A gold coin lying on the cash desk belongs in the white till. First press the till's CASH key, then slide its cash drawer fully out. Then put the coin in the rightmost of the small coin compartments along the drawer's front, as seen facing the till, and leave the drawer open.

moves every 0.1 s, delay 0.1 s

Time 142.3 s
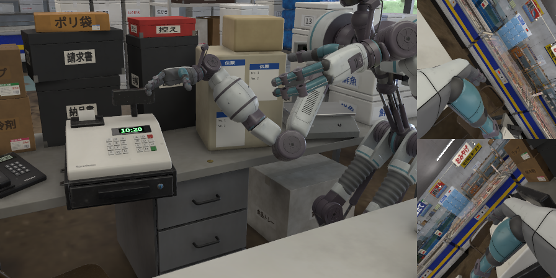C519 R466582623489522403401506512119t521486652i530630654m506630655e579644643 L545543492413523544537471588119t521513652i530370654m506370654e696591492

hold
Lt509495502i500496498m500499500
Lt546468501i502482492m500489498
Lt571431484i504471484m500472494
Lt563400459i506464476m500458485
Lt515393442i506469473m501455475
Lt480421453i504480481m501469478
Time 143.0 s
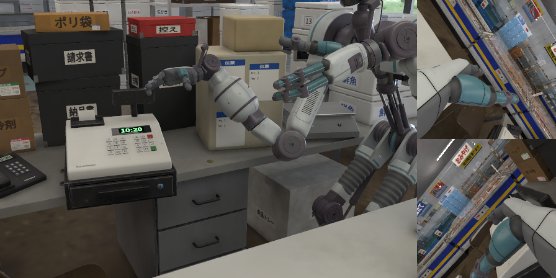C519 R466582623489522403401506512119t521486652i530630654m506630655e579644643 L545543492413523544537471588076t601433628i535338635m506334645e696591492

Lt477462477i501495494m501488490
Lt487489495i499501501m500501501
Lt496510509i492528521m499535522
Lt490526515i488569531m499591520
Lt477543513i492596523m501621476
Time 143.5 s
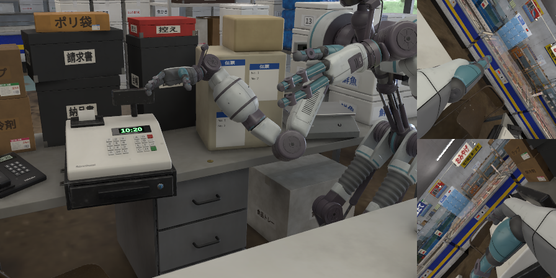C519 R465582623489522403401506512119t521486652i530630654m506630655e579644643 L545543492413523544537471588021t575381601i532345640m506334644e696591492

Lt463553499i497576507m503593443
Lt467544492i500542497m503541445
Lt476529491
Lt490510495i500505499m500501493
Lt497502498i500503499
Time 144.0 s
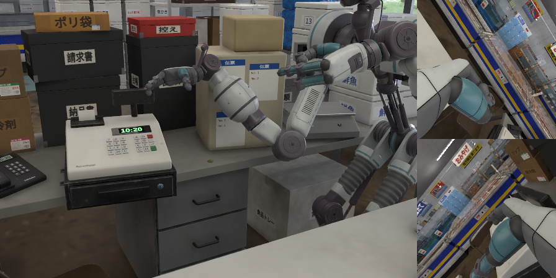C519 R466582623489522403401506512119t521486652i530630654m506630655e579644643 L545543492413523544537471588000t534443602i525432656m509446594e696591492

L497499501499500499500t498502499i500503499
L493498504496500498500t498502498
L486497508493500496500t497501498i501505499
L480496512489500495500
L474495516486500493500t499500500
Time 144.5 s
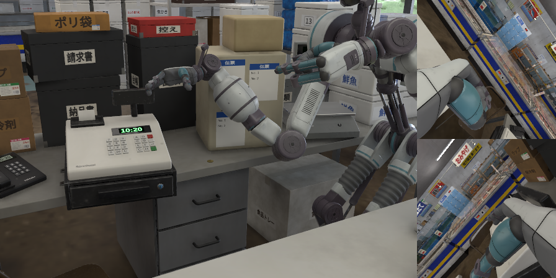C519 R466582623489522403401506512119t521486652i530630654m506630655e579644643 L541542494414529542536476590000t530445600i525438654m508446593e689588490

L470495519485500492500
L467496521484500492500i500502500
L466498523483501493500
L466499525482501493500i500501500
L465502526482502493500
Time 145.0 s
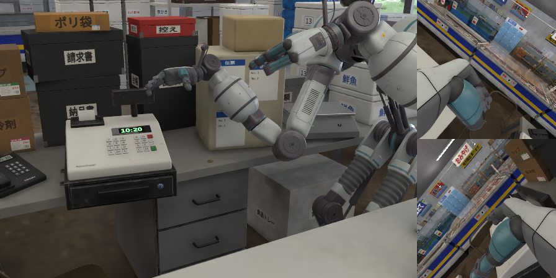C519 R465582623489522403401506513119t521486652i530630654m506630655e579644643 L525542504420551531535498594000t530445600i526440654m508446593e664585489

L464506529482502494500e454494505
L463510531482503495500e457496507
L463514534482503495500e459498509
L463517536482504496500
L465521537483505497500
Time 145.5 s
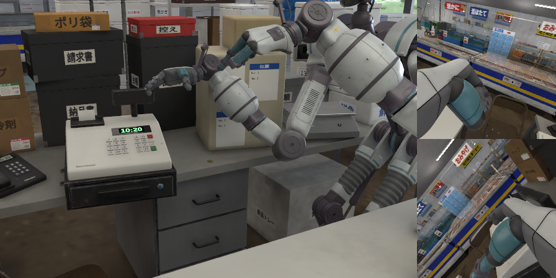C519 R465582623489522403401506513119t521486652i530630654m506630655e579644643 L507547519428567515541524588000t530445600i526440654m508446593e641584493

L466525537485506499500
L468527537486506500500e475511513
L470530537487507500500e479511513
L473531536488507501500e483514513
L475533536490508502500e486517513
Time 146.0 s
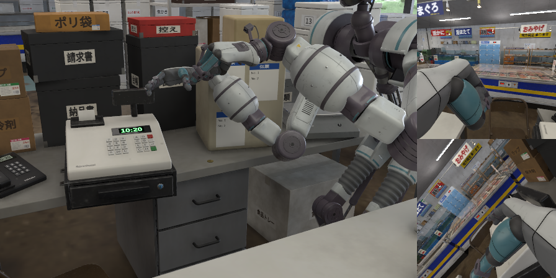C519 R465582623489522403401506512119t521486652i530630654m506630655e579644643 L490561538430572504551545573000t530445600i526440654m508446593e627589501

L477536536491508503500e489520513
L478537535492509503500e491521514
L479538534493509503500e493521514
L481539534493509504500e494522515
L482540533494509504500e496523515
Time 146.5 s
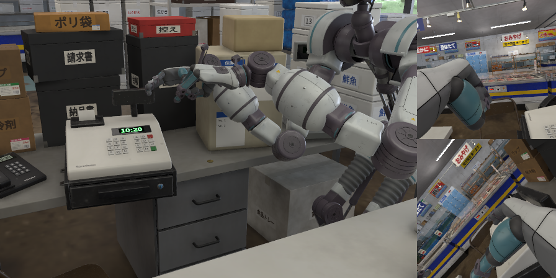C519 R465582623489522403401506512119t521486652i530630654m506630655e579644643 L478580556428569504558558557000t530445600i526440654m508446593e622599508

L483540534495510504500e497524515
L485539531496510505500e499523515
L487539530497510505500e500524515
L489534525498508504500e500521514
L491530521498507503500e500518513
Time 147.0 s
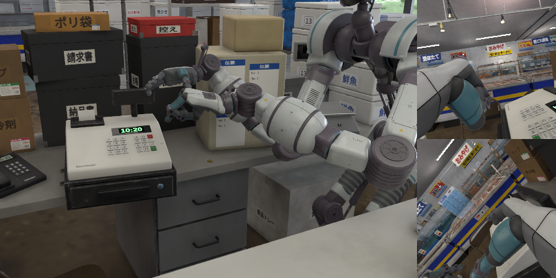C519 R465582623489522403401506512119t521486652i530630654m506630655e579645643 L470600573424564511562567541000t530445600i526440654m508446593e621611516

L493522517499506503500e500513510
L495516511499504502500
L497509507
L499503503500501501500
hold
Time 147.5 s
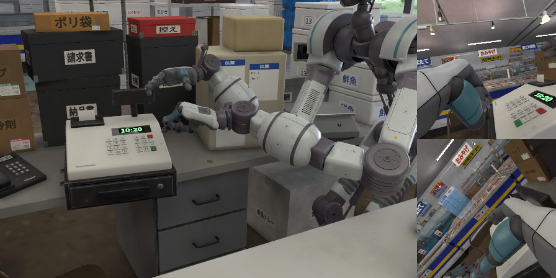C519 R465582623489522403401506512119t521486652i530630654m506630655e579645643 L467609580423562515563569536000t530445600i526440654m508446593e621616519

hold
hold
hold
L496504503499501499500
L491509507497503498500
L485515514494506497500
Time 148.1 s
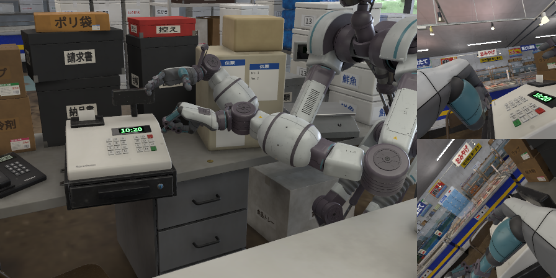C519 R466582623489522403401506512119t521486652i530630654m506630655e579645643 L466610581423562515563569534000t530445600i526440654m508446593e619615520

L481521518493507496500
L481525521493507496500e481490507
L482526519493507497500e482491507
L487524515495506498500
L491521512497504498500
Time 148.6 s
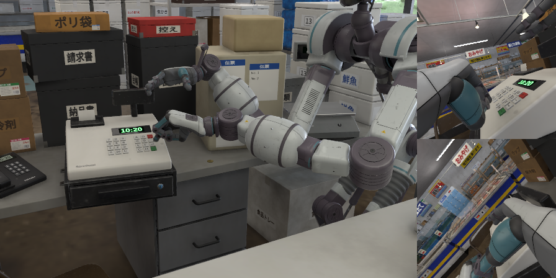C519 R466582623489522403401506512119t521486652i530630654m506630655e579644643 L457622590429568516570569518000t530445600i526440654m508446593e611612524

L495516508
L497512505
L500507502
L500501500
L500496498i500502499
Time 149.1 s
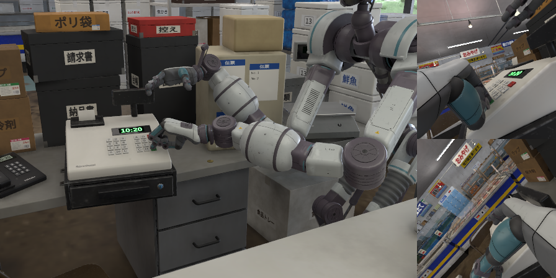C519 R466582623489522403401506512119t521486652i530630654m506630655e579644643 L456628593430569517571568515000t530445600i526439654m508446593e610614526

L501488495
L504480487500500501500i500503499e504486486
L508474481501501502500i500501500e509485481
L510477476502501503500i500500501e514490481
L509484476503501504500e517497485
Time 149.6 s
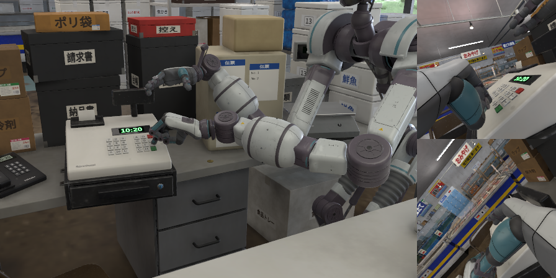C519 R466582623489522403401506512119t521486652i530630654m506630655e579645643 L458619587429568518570570515000t530445600i526441653m508446593e613609520

L507490480i500501500
L505494487502501502500
L503497493
hold
hold
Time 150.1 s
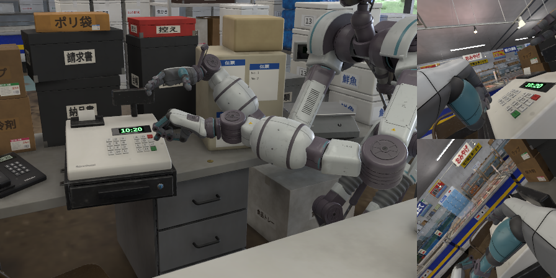C519 R466582623489522403401506512119t521486652i530630654m506630655e579644643 L460615580426565521568572517000t530445600i526441653m508446593e618609516

hold
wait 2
Lt500499505i499490503
Lt497510534i497471505
Lt494539553i496447503
Lt493561545i497448499
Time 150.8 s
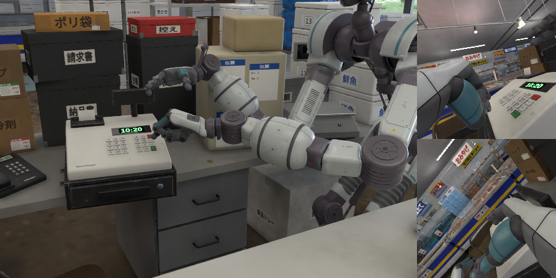C519 R466582623489522403401506512119t521486652i530630654m506630655e579644643 L460615580426565521568572517003t527454633i523415659m508446593e618609516

Lt495559520
Lt498533501i500477495
Lt499515497i500487496
hold
hold
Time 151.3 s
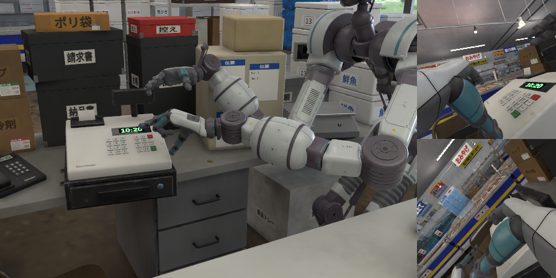C519 R466582623489522403401506512119t521486652i530630654m506630655e579644643 L460615580426565521568572517082t522513652i522375654m508446593e618609516

L499503493500500501500t500493501i500504500
L497508485t500489501i500507500
L496514474501500502500t499487501i499509500
L495517465502500503500t500489500i500507499
L494523458503500503500t500489500i500507499
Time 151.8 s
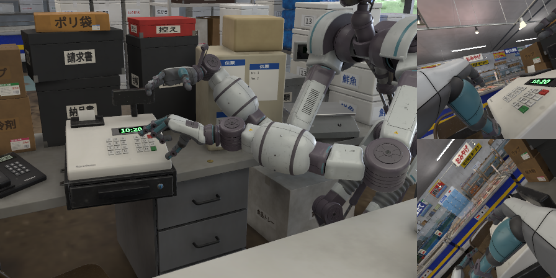C519 R465582623489522403401506512119t521486652i530630654m506630655e579644643 L459620570425562521566573518063t521500653i521386655m508446593e621613517

L491527456503500504500t500489500i500509500
L489533460503501505500t500490497i500510496
L487538468503500505500t501489491i501511491
L485540479503500504500t502489485i501507490
L483542490503499504500t502493487i501504492
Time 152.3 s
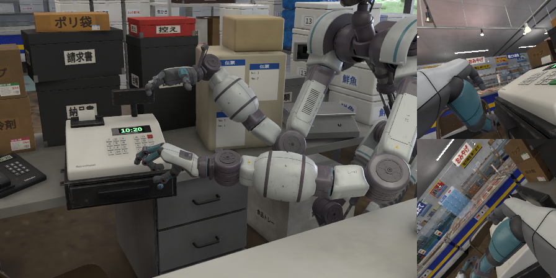C519 R466582623489522403401506512119t521486652i530630654m506630655e579644643 L453637552421556526561577521037t523481645i523402647m508446593e624628529

L483540498503499504500t501497492i501503492
L484539505503499503500t499498496i501504493
L485528512502498503500t500500499i501501496
L487519519i500500499
L490508522
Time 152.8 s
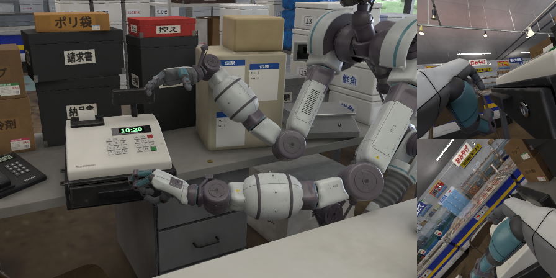C519 R465582623489522403401506512119t521486652i530630654m506630655e579644643 L445653556418550527557579525032t524478637i524406638m508446593e616640553

L493501520
L495499516500500500500
L496499511
L498499505
hold
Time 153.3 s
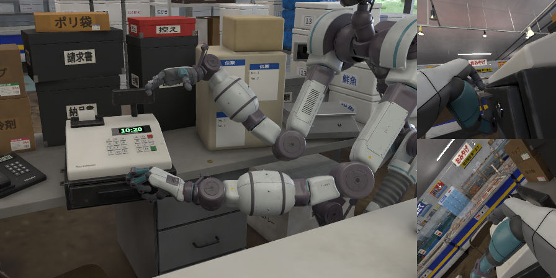C519 R465582623489522403401506512119t521486652i530630654m506630655e579644643 L442654563418550527556579525032t524478637i524406638m508446593e613641558

hold
L500500500
Lt501498497i501502497
L500499500t501495496i501505497
L500497500
L500496500i501504499
L500496500t500498500i501505500
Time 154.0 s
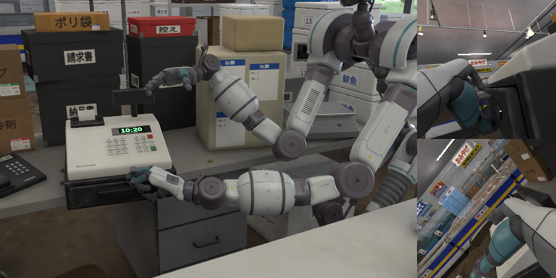C519 R465582623489522403401506512119t521486652i530630654m506630655e579644643 L442653563418550527556579525026t524474633i525410635m508446593e613641558

L500496500i501505500
L500496499t499496500i500505500
Lt499495500i500505500
Li500505500
Lt500495499i501505500
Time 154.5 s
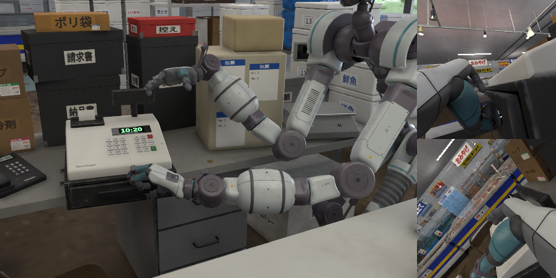C519 R465582623489522403401506512119t521486652i530630654m506630655e579644643 L442651563418550527556579525020t525472634i526417635m508446593e613641557

Lt499495499i500505500
Li500505500
Lt499501499i501505500
Li501505500
Li501505500
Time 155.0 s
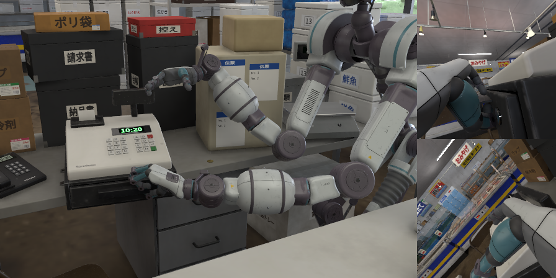C519 R465582623489522403401506512119t521486652i530630654m506630655e579644643 L442651563418550527556579525014t525470633i527425635m508446593e613641558

Lt499500500i500505500
Li500505500
Li500505500
Li500502500
Lt499496499i500502498m500500499
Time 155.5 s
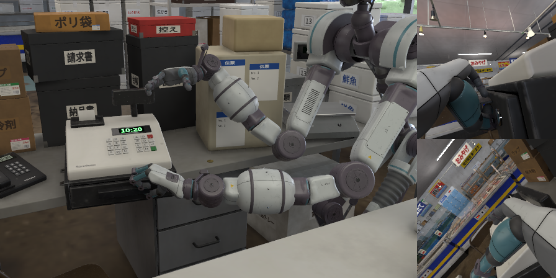C519 R465582623489522403401506512119t521486652i530630654m506630655e579644643 L442651563418550527556579525011t525471634i527432636m508446593e613641557

L501500498t499491497i501506496m500500496
L502500494t500487496i502510494
L504499488i502510494m500500496
L505499482500500499500i502511494m500500496
L506499475501500496500m500500496
L508498470502501493500m501500496
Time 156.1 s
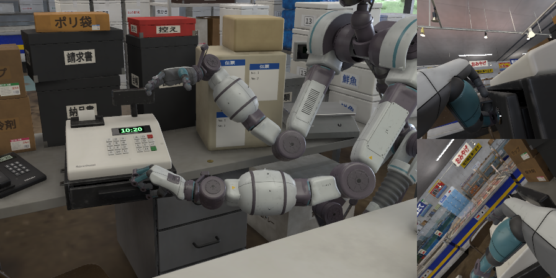C519 R465582623489522403401506512119t521486652i530630654m506630655e579644643 L443651559417549526555579526006t526465633i527431635m508446587e615641555

L509498465502502490500
L511498458503502488500i502511494m500500496
L513498451503502486500
L514498447503502486500m500500496
L515498445502502487500
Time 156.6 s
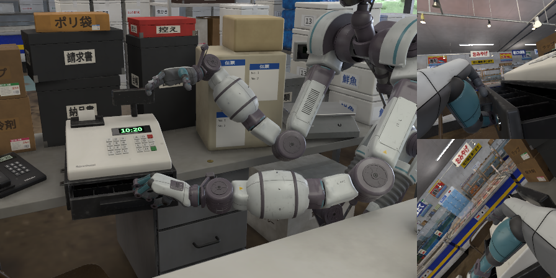C519 R465582623489522403401506512119t521486652i530630654m506630655e579644643 L450652536426561529567567531007t525465634i527431634m509446581e620624528

L515498446500502488500t500492495m500499498
L515499447497503491500
L515499447495502494500
L515499449493502497500i502511496e506476481
L514499454493502498500e506483486
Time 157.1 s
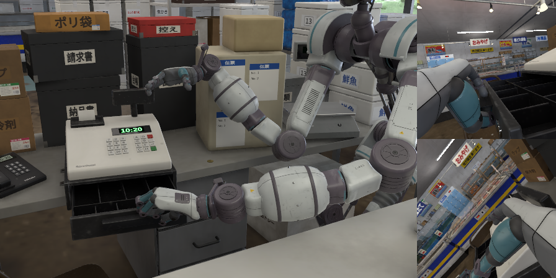C519 R466582623489522403401506512119t521486652i530630654m506630655e579644643 L458652512431568526573562529008t525466634i527431633m509445579e625609512

L512499461494502498500e503485489
L509499468495502498500e501486490
L507499474496503498500e499487492
L505499481497503498500e497487493
L503499487i501510497e497487494
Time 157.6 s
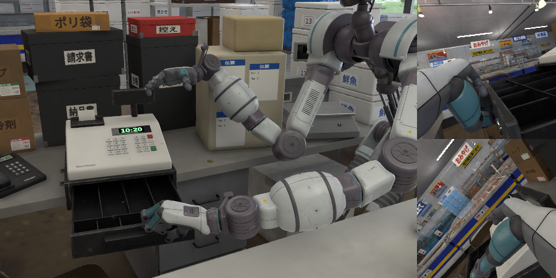C519 R466582623489522403401506512119t521486652i530630654m506630655e579645643 L463652493431569521572565524008t527466634i528431634m509445579e627608510

L502499491e496488495
L501499494e496489496
Le496489496
hold
hold
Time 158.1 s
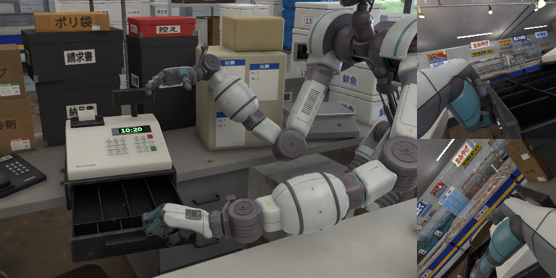C519 R465582623489522403401506512119t521486652i530630654m506630655e579644643 L464652491430569520572565524008t527466634i528431634m509445579e627608510

Lt498492495i501508499
L501499494t498495502i498498510m500500501
Lt498513515i495473521m500501505
Lt495535519i494453521m500500507
Lt494540516i495445511m500500507
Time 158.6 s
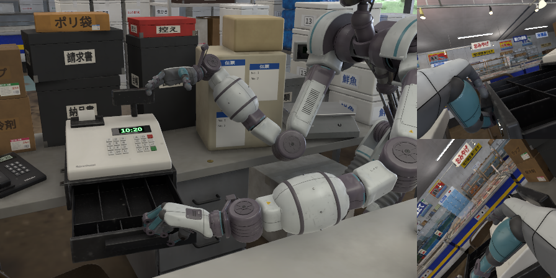C519 R466581623489522403401506512119t521486652i530630654m506630655e579644643 L465651490430568519571566526016t530468639i524417650m509445582e629608510

Lt493541512i499466499m500500508
Lt492543505m500500507
Lt495538495i501494499m500500505
Lt496523493i500497499
Lt499500500i500506502
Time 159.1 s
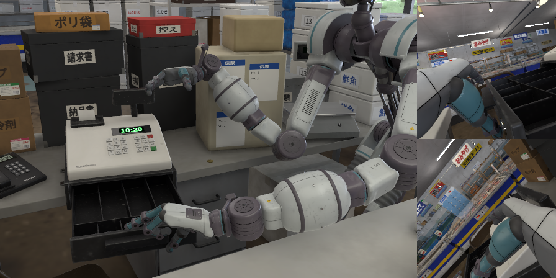C519 R465582622489522403401506512119t521486652i530630654m506630655e579645643 L464653489432571520573564524086t522515651i522371653m509445592e627605509

L508496499t500488503i499511502
L513496496t501482504i500511501
L520489493499504497500t501484502i500511500
L524477497498508495500t500488500i500509499
L525460503497512494500t500490500i500509500
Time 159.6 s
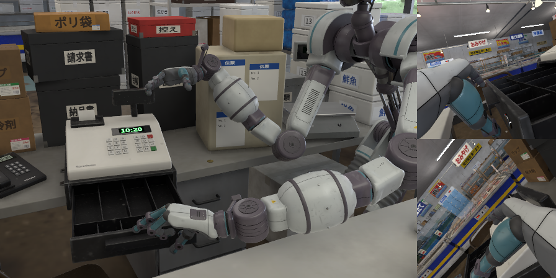C519 R465582622489522403401506512119t521486652i530630654m506630655e579644643 L470649488435572522576563519063t522500654i522387655m509445593e633597502

L523453514496516492500t500491500i500509500
L522456524497517492500t500490500i500510500
R499501500 L522467534499517492500t500490500i500511500
L523480543500516494500t500491500i500511500
L522486549501515496500t500491500i501510500
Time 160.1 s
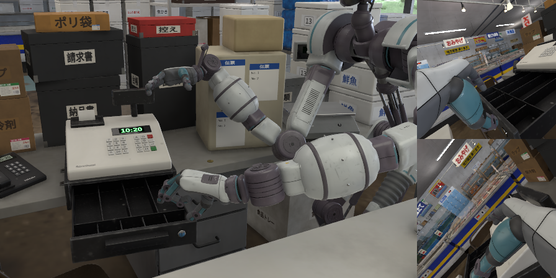C519 R465582623489522403401506512119t521486652i530630654m506630655e579644643 L483629499451580534584554495041t521485654i521403655m509445593e640573491

L522495552502513498500t500491500i501511500
R500500500 L520500553503512499500t500490500i501506500
L519504553504512499500t500490500i500506500
R500500499 L518504554504512499500t500494500i500502500
L517504555502512499500t501497499i501508499m500500499
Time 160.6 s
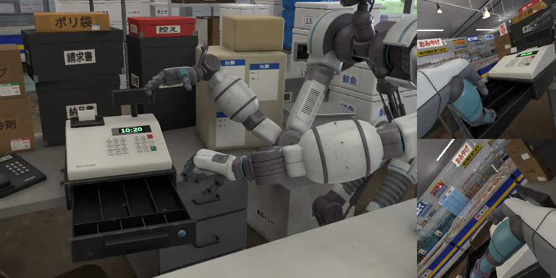C519 R465582623489522403401506512119t521486652i530630654m506630655e579645643 L494628526462580546583552479021t521471654i523415655m509445593e645572489

L516504555501512500500t500500499i500502500m500500501
L514505556500512499500t500497500i500502500
L512507555499513499500t500495499i500503499m500501500
L509506556497513499500t500501500i500499500m499500500
L508508556496513499500t500499500i500499500
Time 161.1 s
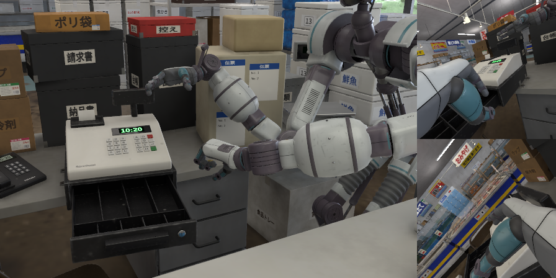C519 R466582623489522403401506512119t521486652i530630654m506630655e579645643 L502631555473581552577551461013t522467653i523420654m509446593e640572491

L506508557495514499500t500497500i500503500m500500499e473498509
L504509557494514498500t501487497i502512497m501500496
L502509557493514498500t500499500i500499500m501500500
L501509557493514499500
L500510557492515499500t499506502
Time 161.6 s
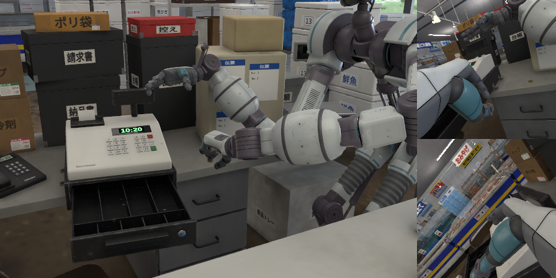C519 R465582623489522403401506512119t521486652i530630654m506630655e579644643 L506636585487587548566544439007t522462652i524423654m509446591e623568497

L499510557490515499500
L497510557489515499500
L497511558489515499500
L496512558489515499500
L496512558489515500500
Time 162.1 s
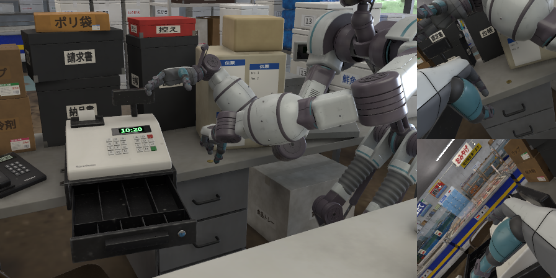C519 R465582623489522403401506512119t521486652i530630654m506630655e579644643 L505642614500594534547530417014t521466653i523418654m509446593e597560513

L496512558489515500500
L497511558488515500500
L497511557488515500500
L497511555489514500500
L497510548491512500500
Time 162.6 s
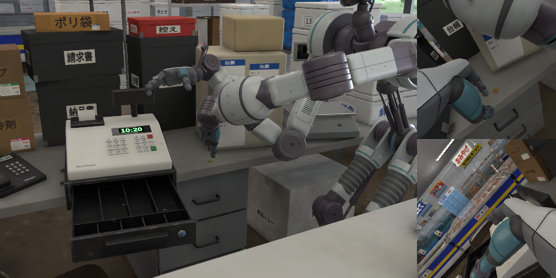C519 R465582623489522403401506512119t521486652i530630654m506630655e579644643 L504649643507599513521511403014t521466653i523418654m509446593e573552540

L497508539492510500500
L498505528494507500500
L500504520496505500500
L500502510
hold
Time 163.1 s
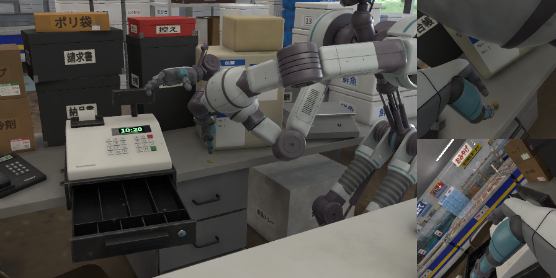C519 R465582623489522403401506512119t521486652i530630654m506630655e579644643 L503652659509600501507500400014t521466653i523418654m509446593e564551557

L500500500500500500500
L500500500
hold
L500505500
L500511499
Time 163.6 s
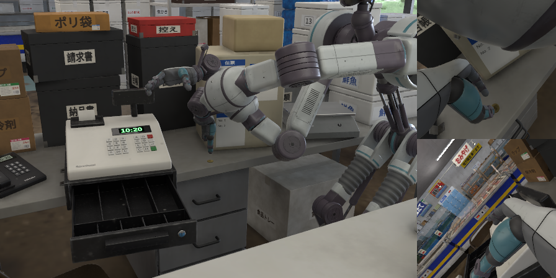C519 R465582623489522403401506512119t521486652i530630654m506630655e579644643 L503652659509600500507500400014t521466653i523418654m509446593e564551557

L499518499
L499521500
L500520501500501501500
L500516500
L499511500
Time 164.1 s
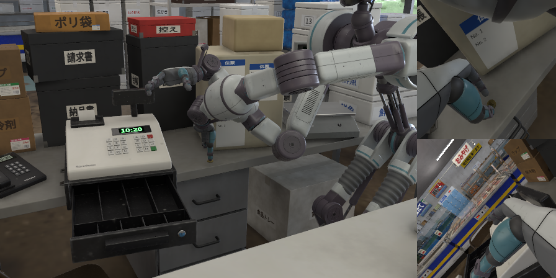C519 R465582623489522403401506512119t521486652i530630654m506630655e579644643 L503661659509600500506500400014t521466653i523418654m509446593e564558559

L500507500
L500504500
hold
hold
hold
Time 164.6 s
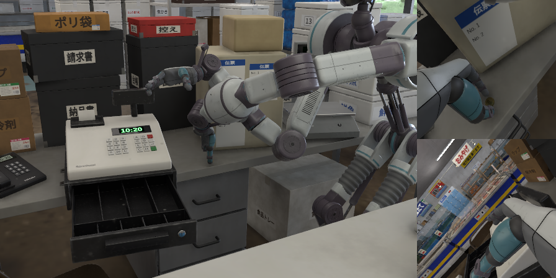C519 R466582623489522403401506512119t521486652i530630654m506630655e579644643 L502663659508600500506500400014t521466653i523418654m509446593e564559559

L501502500t500496500i500501501
Lt500494500i500503501
Li500504500
Lt500495500i501506500
Lt500495500i501507500
Li501507500
Lt500495500i501508500
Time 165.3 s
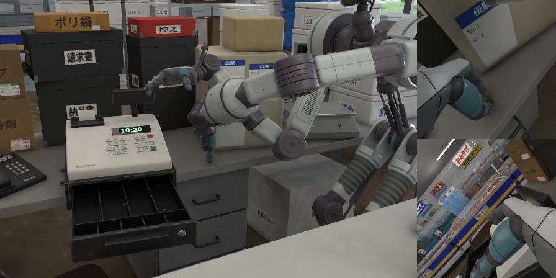C519 R466582623489522403401506512119t521486652i530630654m506630655e579644643 L503663659508600501506500400003t522458653i524423656m509446593e564559559

Lt500495500i501508499
Lt500495500i501509499
Lt500495500i501508499
Lt500495500
Lt500496498i501505498m499500499
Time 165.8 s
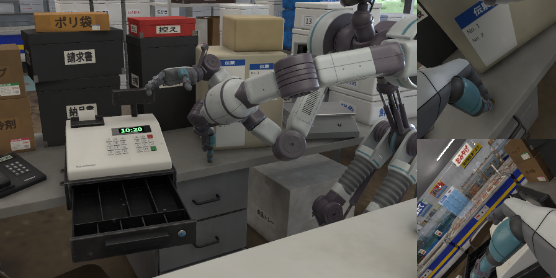C519 R466582623489522403401506512119t521486652i530630654m506630655e579644643 L503663659508600501506500400000t522452654i525433656m509446593e564559559

Lt500492497i501509497m500500496
Lt501488495i502513495
Lm500500496
Lm500500496
Lm500500496
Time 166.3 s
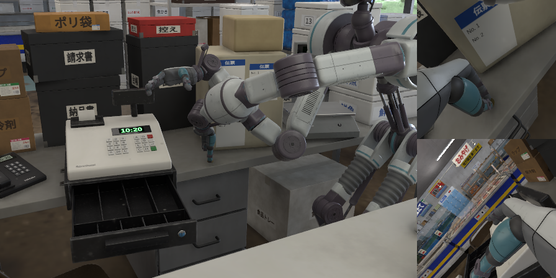C519 R466582623489522403401506512119t521486652i530630654m506630655e579644643 L503663659508600501506500400000t521452653i525433655m509445588e564559559

hold
Lm499503499
Li501509497m499503499
Lm499503499
Lm500503499
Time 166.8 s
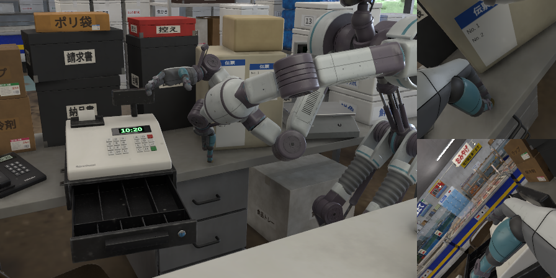C519 R466582623489522403401506512119t521486652i530630654m506630655e579644643 L503663659508600501506500400000t521452653i525433655m508448585e564559559

Lt501488496m500503499
hold
hold
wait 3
L500499500
L500496500
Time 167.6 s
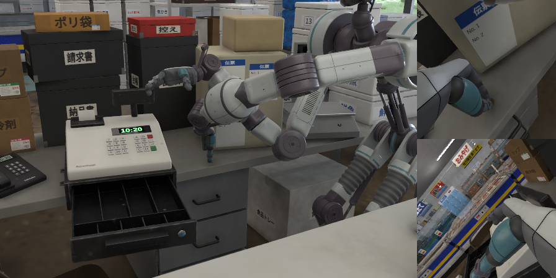C519 R466582623489522403401506512119t521486652i530630654m506630655e579645643 L503663659508600501506500400000t521452653i525433655m508451583e564559559

L500492500
L500489500
L500486500
L500486500
L500491500
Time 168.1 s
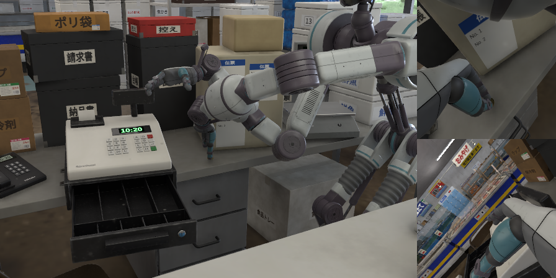C519 R465582623489522403401506512119t521486652i530630654m506630655e579644643 L503658659508600500506500400000t521452653i525432656m508451583e564555558

hold
hold
hold
L501497493
L502494484501499500500
L502490470502498500500
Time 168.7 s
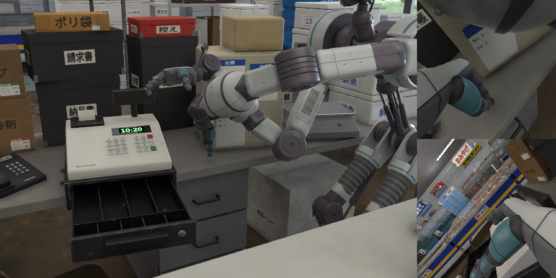C519 R465582623489522403401506512119t521486652i530630654m506630655e579644643 L503656657508600500506500400000t521452653i525432656m508451583e565553555

L503487460503497501500
L502484451505495502500
L501484446507493503500
L500484443510492504500
L499484443511491505500
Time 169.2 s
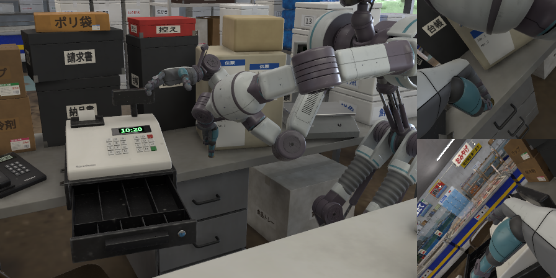C519 R465582623489522403401506512119t521486652i530630654m506630655e579644643 L504649635504599510515509402000t521452653i525432656m508451583e580553531

L499485443511490505500
L499485443511489504500
L498485443511489504500
L497485443511489504500
L496487444510489504500
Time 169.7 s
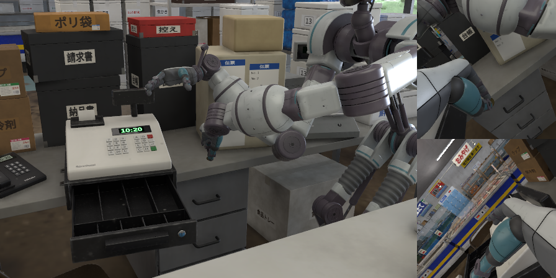C519 R465582623489522403401506512119t521486652i530630654m506630655e579644643 L502640606491595528531530410000t521452653i525432656m508451583e604562507

L495488444508489503500
L493489444506490502500
L491489444504490500500
L490492446502490498500
L487492446500490497500
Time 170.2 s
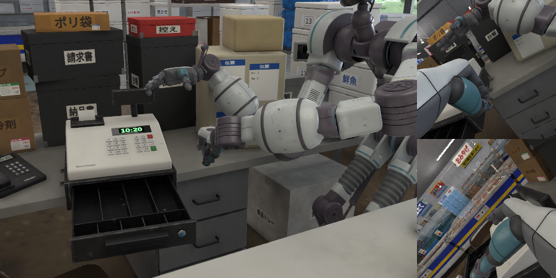C519 R466582623489522403401506512119t521486652i530630654m506630655e579644643 L499634577482591537546541421000t521452653i525432656m508451583e620566498

L485494446497490495500
L484495447495490494500
L481497448492491492500
L479499449490491490500
L477500450489491488500
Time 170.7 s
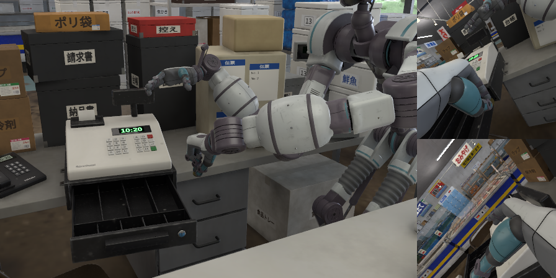C519 R466582623489522403401506512119t521486652i530630654m506630655e579644643 L491631549487595527563529428000t521452653i525432656m508451583e617557498

L477502450489491488500
L478505451489492489500
L480510454490493490500
L484515462492495493500
L489519472495497496500
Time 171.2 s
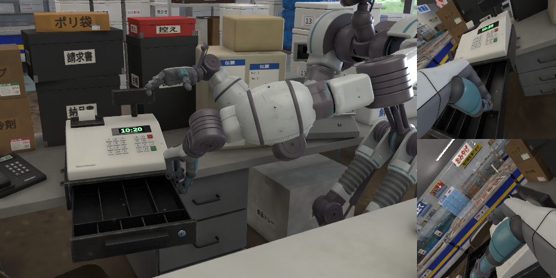C519 R466582623489522403401506513119t521486652i530630654m506630655e579645643 L480634523503599510576505435000t521452653i525432656m508451583e602552508

L494519482497498498500
L497514490
L499508495
hold
hold
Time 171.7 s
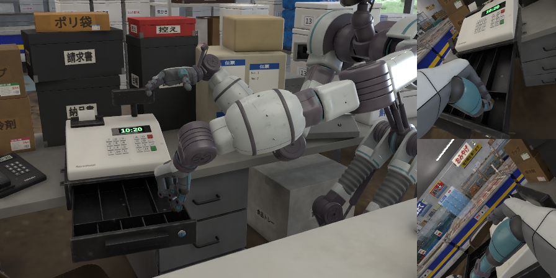C519 R465582623489522403401506512119t521486652i530630654m506630655e579645643 L478641515505600507577500436000t521452653i525432656m508451583e598556511

hold
L500506501
L500512502
L501520502
L501524502499500500500
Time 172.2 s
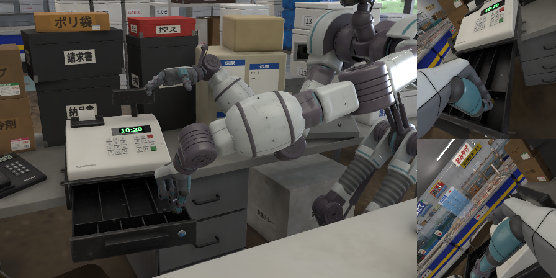C519 R465582623489522403401506512119t521486652i530630654m506630655e579645643 L478645516505600507577500437000t521452653i525432656m508451583e598559512

L501526501
L500523501
L500518500
L500513500
L500509500
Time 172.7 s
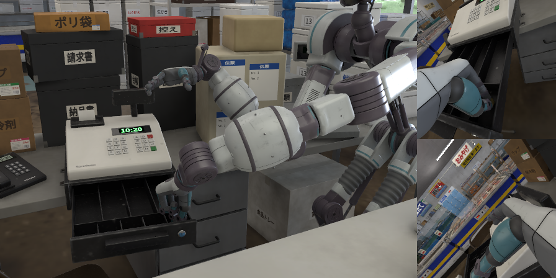C519 R465582623489522403401506512119t521486652i530630654m506630655e579645643 L478656516505600506577500437000t521452653i525432656m508451583e596565514

L500507500
hold
R500500500
hold
hold
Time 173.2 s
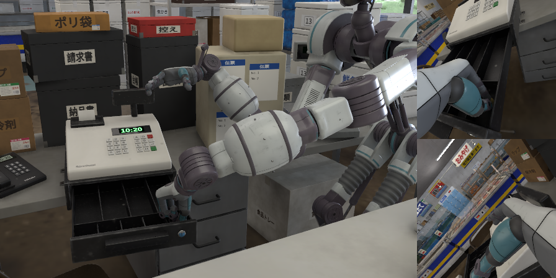C519 R466582623489522403401506512119t521486652i530630654m506630655e579645643 L478658516505600506577500436000t521452653i525432656m508451583e596566515

Lt501494498i501505498m500501501
Lt500501500i500499500m500500501
Lm500500499
L500501500t500501500i500499500m500499499
Lt500502500i500498500
hold
Lt500505500i499493500m500500501
Lt500505500i499492500m500500503
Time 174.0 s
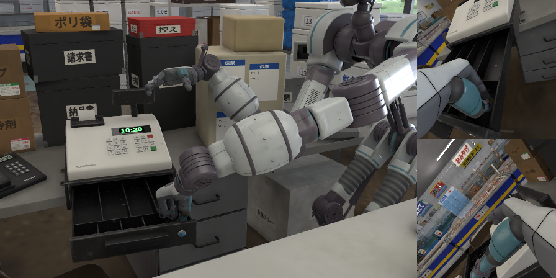C519 R466582623489522403401506512119t521486652i530630654m506630655e579645643 L478658516505600506577500436000t521454653i525431655m508451583e596566514

Li498492500m501497506
Li499494500
Lm500498503
Lm500499502
Lt500499500i499497500m500497504
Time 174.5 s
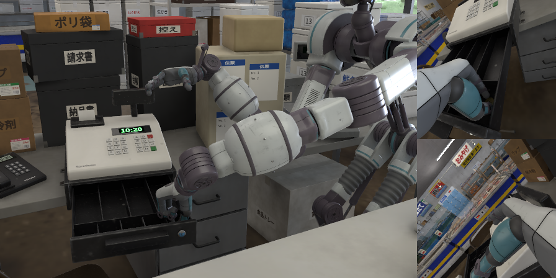C519 R466582623489522403401506512119t521486652i530630654m506630655e579645643 L479658516505600506577500436002t521458653i524424654m509448590e596566514

Lt501495499i501504499m500498502
L500497500t501490498i501509498m500499498
L500492500
L500484500t501493498i501507498m500500496
L500479501t499508502i499494502m500499504
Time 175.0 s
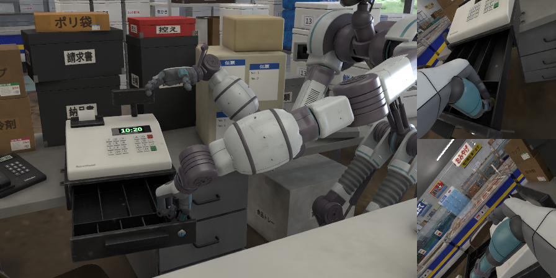C519 R465582623489522403401506512119t521486652i530630654m506630655e579645643 L478655516505600506577500437000t522449651i525431653m509446588e597564513

L500473500i499495502m500500503
L500466500m500500503
L502460500502499503500m500500502
L505458501505497508500t500501500
L508463501507496511500
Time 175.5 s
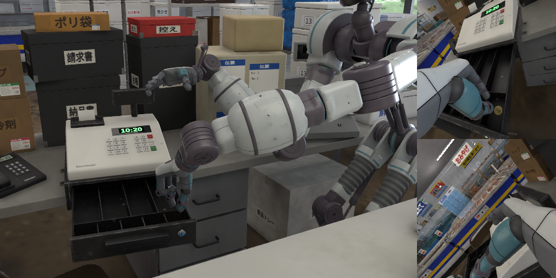C519 R465582623489522403401506512119t521486652i530630654m506630655e579645643 L479637517500600509578505438001t521458653i524426655m509446593e604554507

L508471502508495512500
L507480502507496511500
L505486501506496510500
L504489501505497508500e519503489
L503493501504498505500
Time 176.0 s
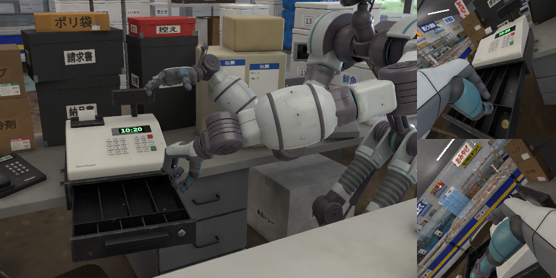C519 R465582623489522403401506512119t521486652i530630654m506630655e579644643 L481626518481596518580526446002t521458653i524426655m509446593e619554497

L502494500502499503500
L501499501
hold
hold
hold
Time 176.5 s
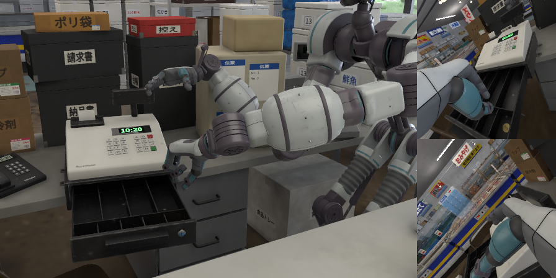C519 R465582623489522403401506512119t521486652i530630654m506630655e579644643 L482624518478596520580529447002t521458653i524426655m509446593e621554496

hold
hold
hold
hold
hold
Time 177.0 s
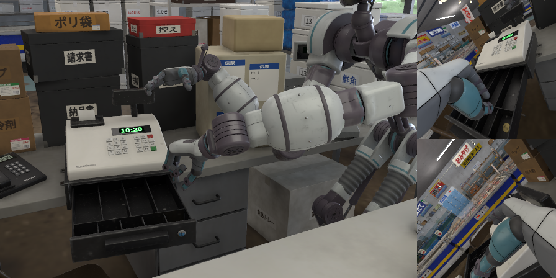C519 R465582623489522403401506512119t521486652i530630654m506630655e579644643 L482624518478596520580529447002t521458653i524426655m509446593e621554496

hold
hold
hold
hold
hold
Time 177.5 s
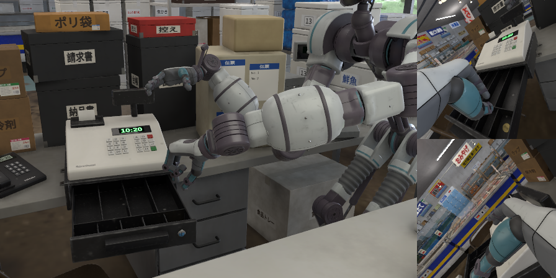C519 R466582623489522403401506512119t521486652i530630654m506630655e579644643 L482624518478596520580529447002t521458653i524426655m509446593e621554496

done
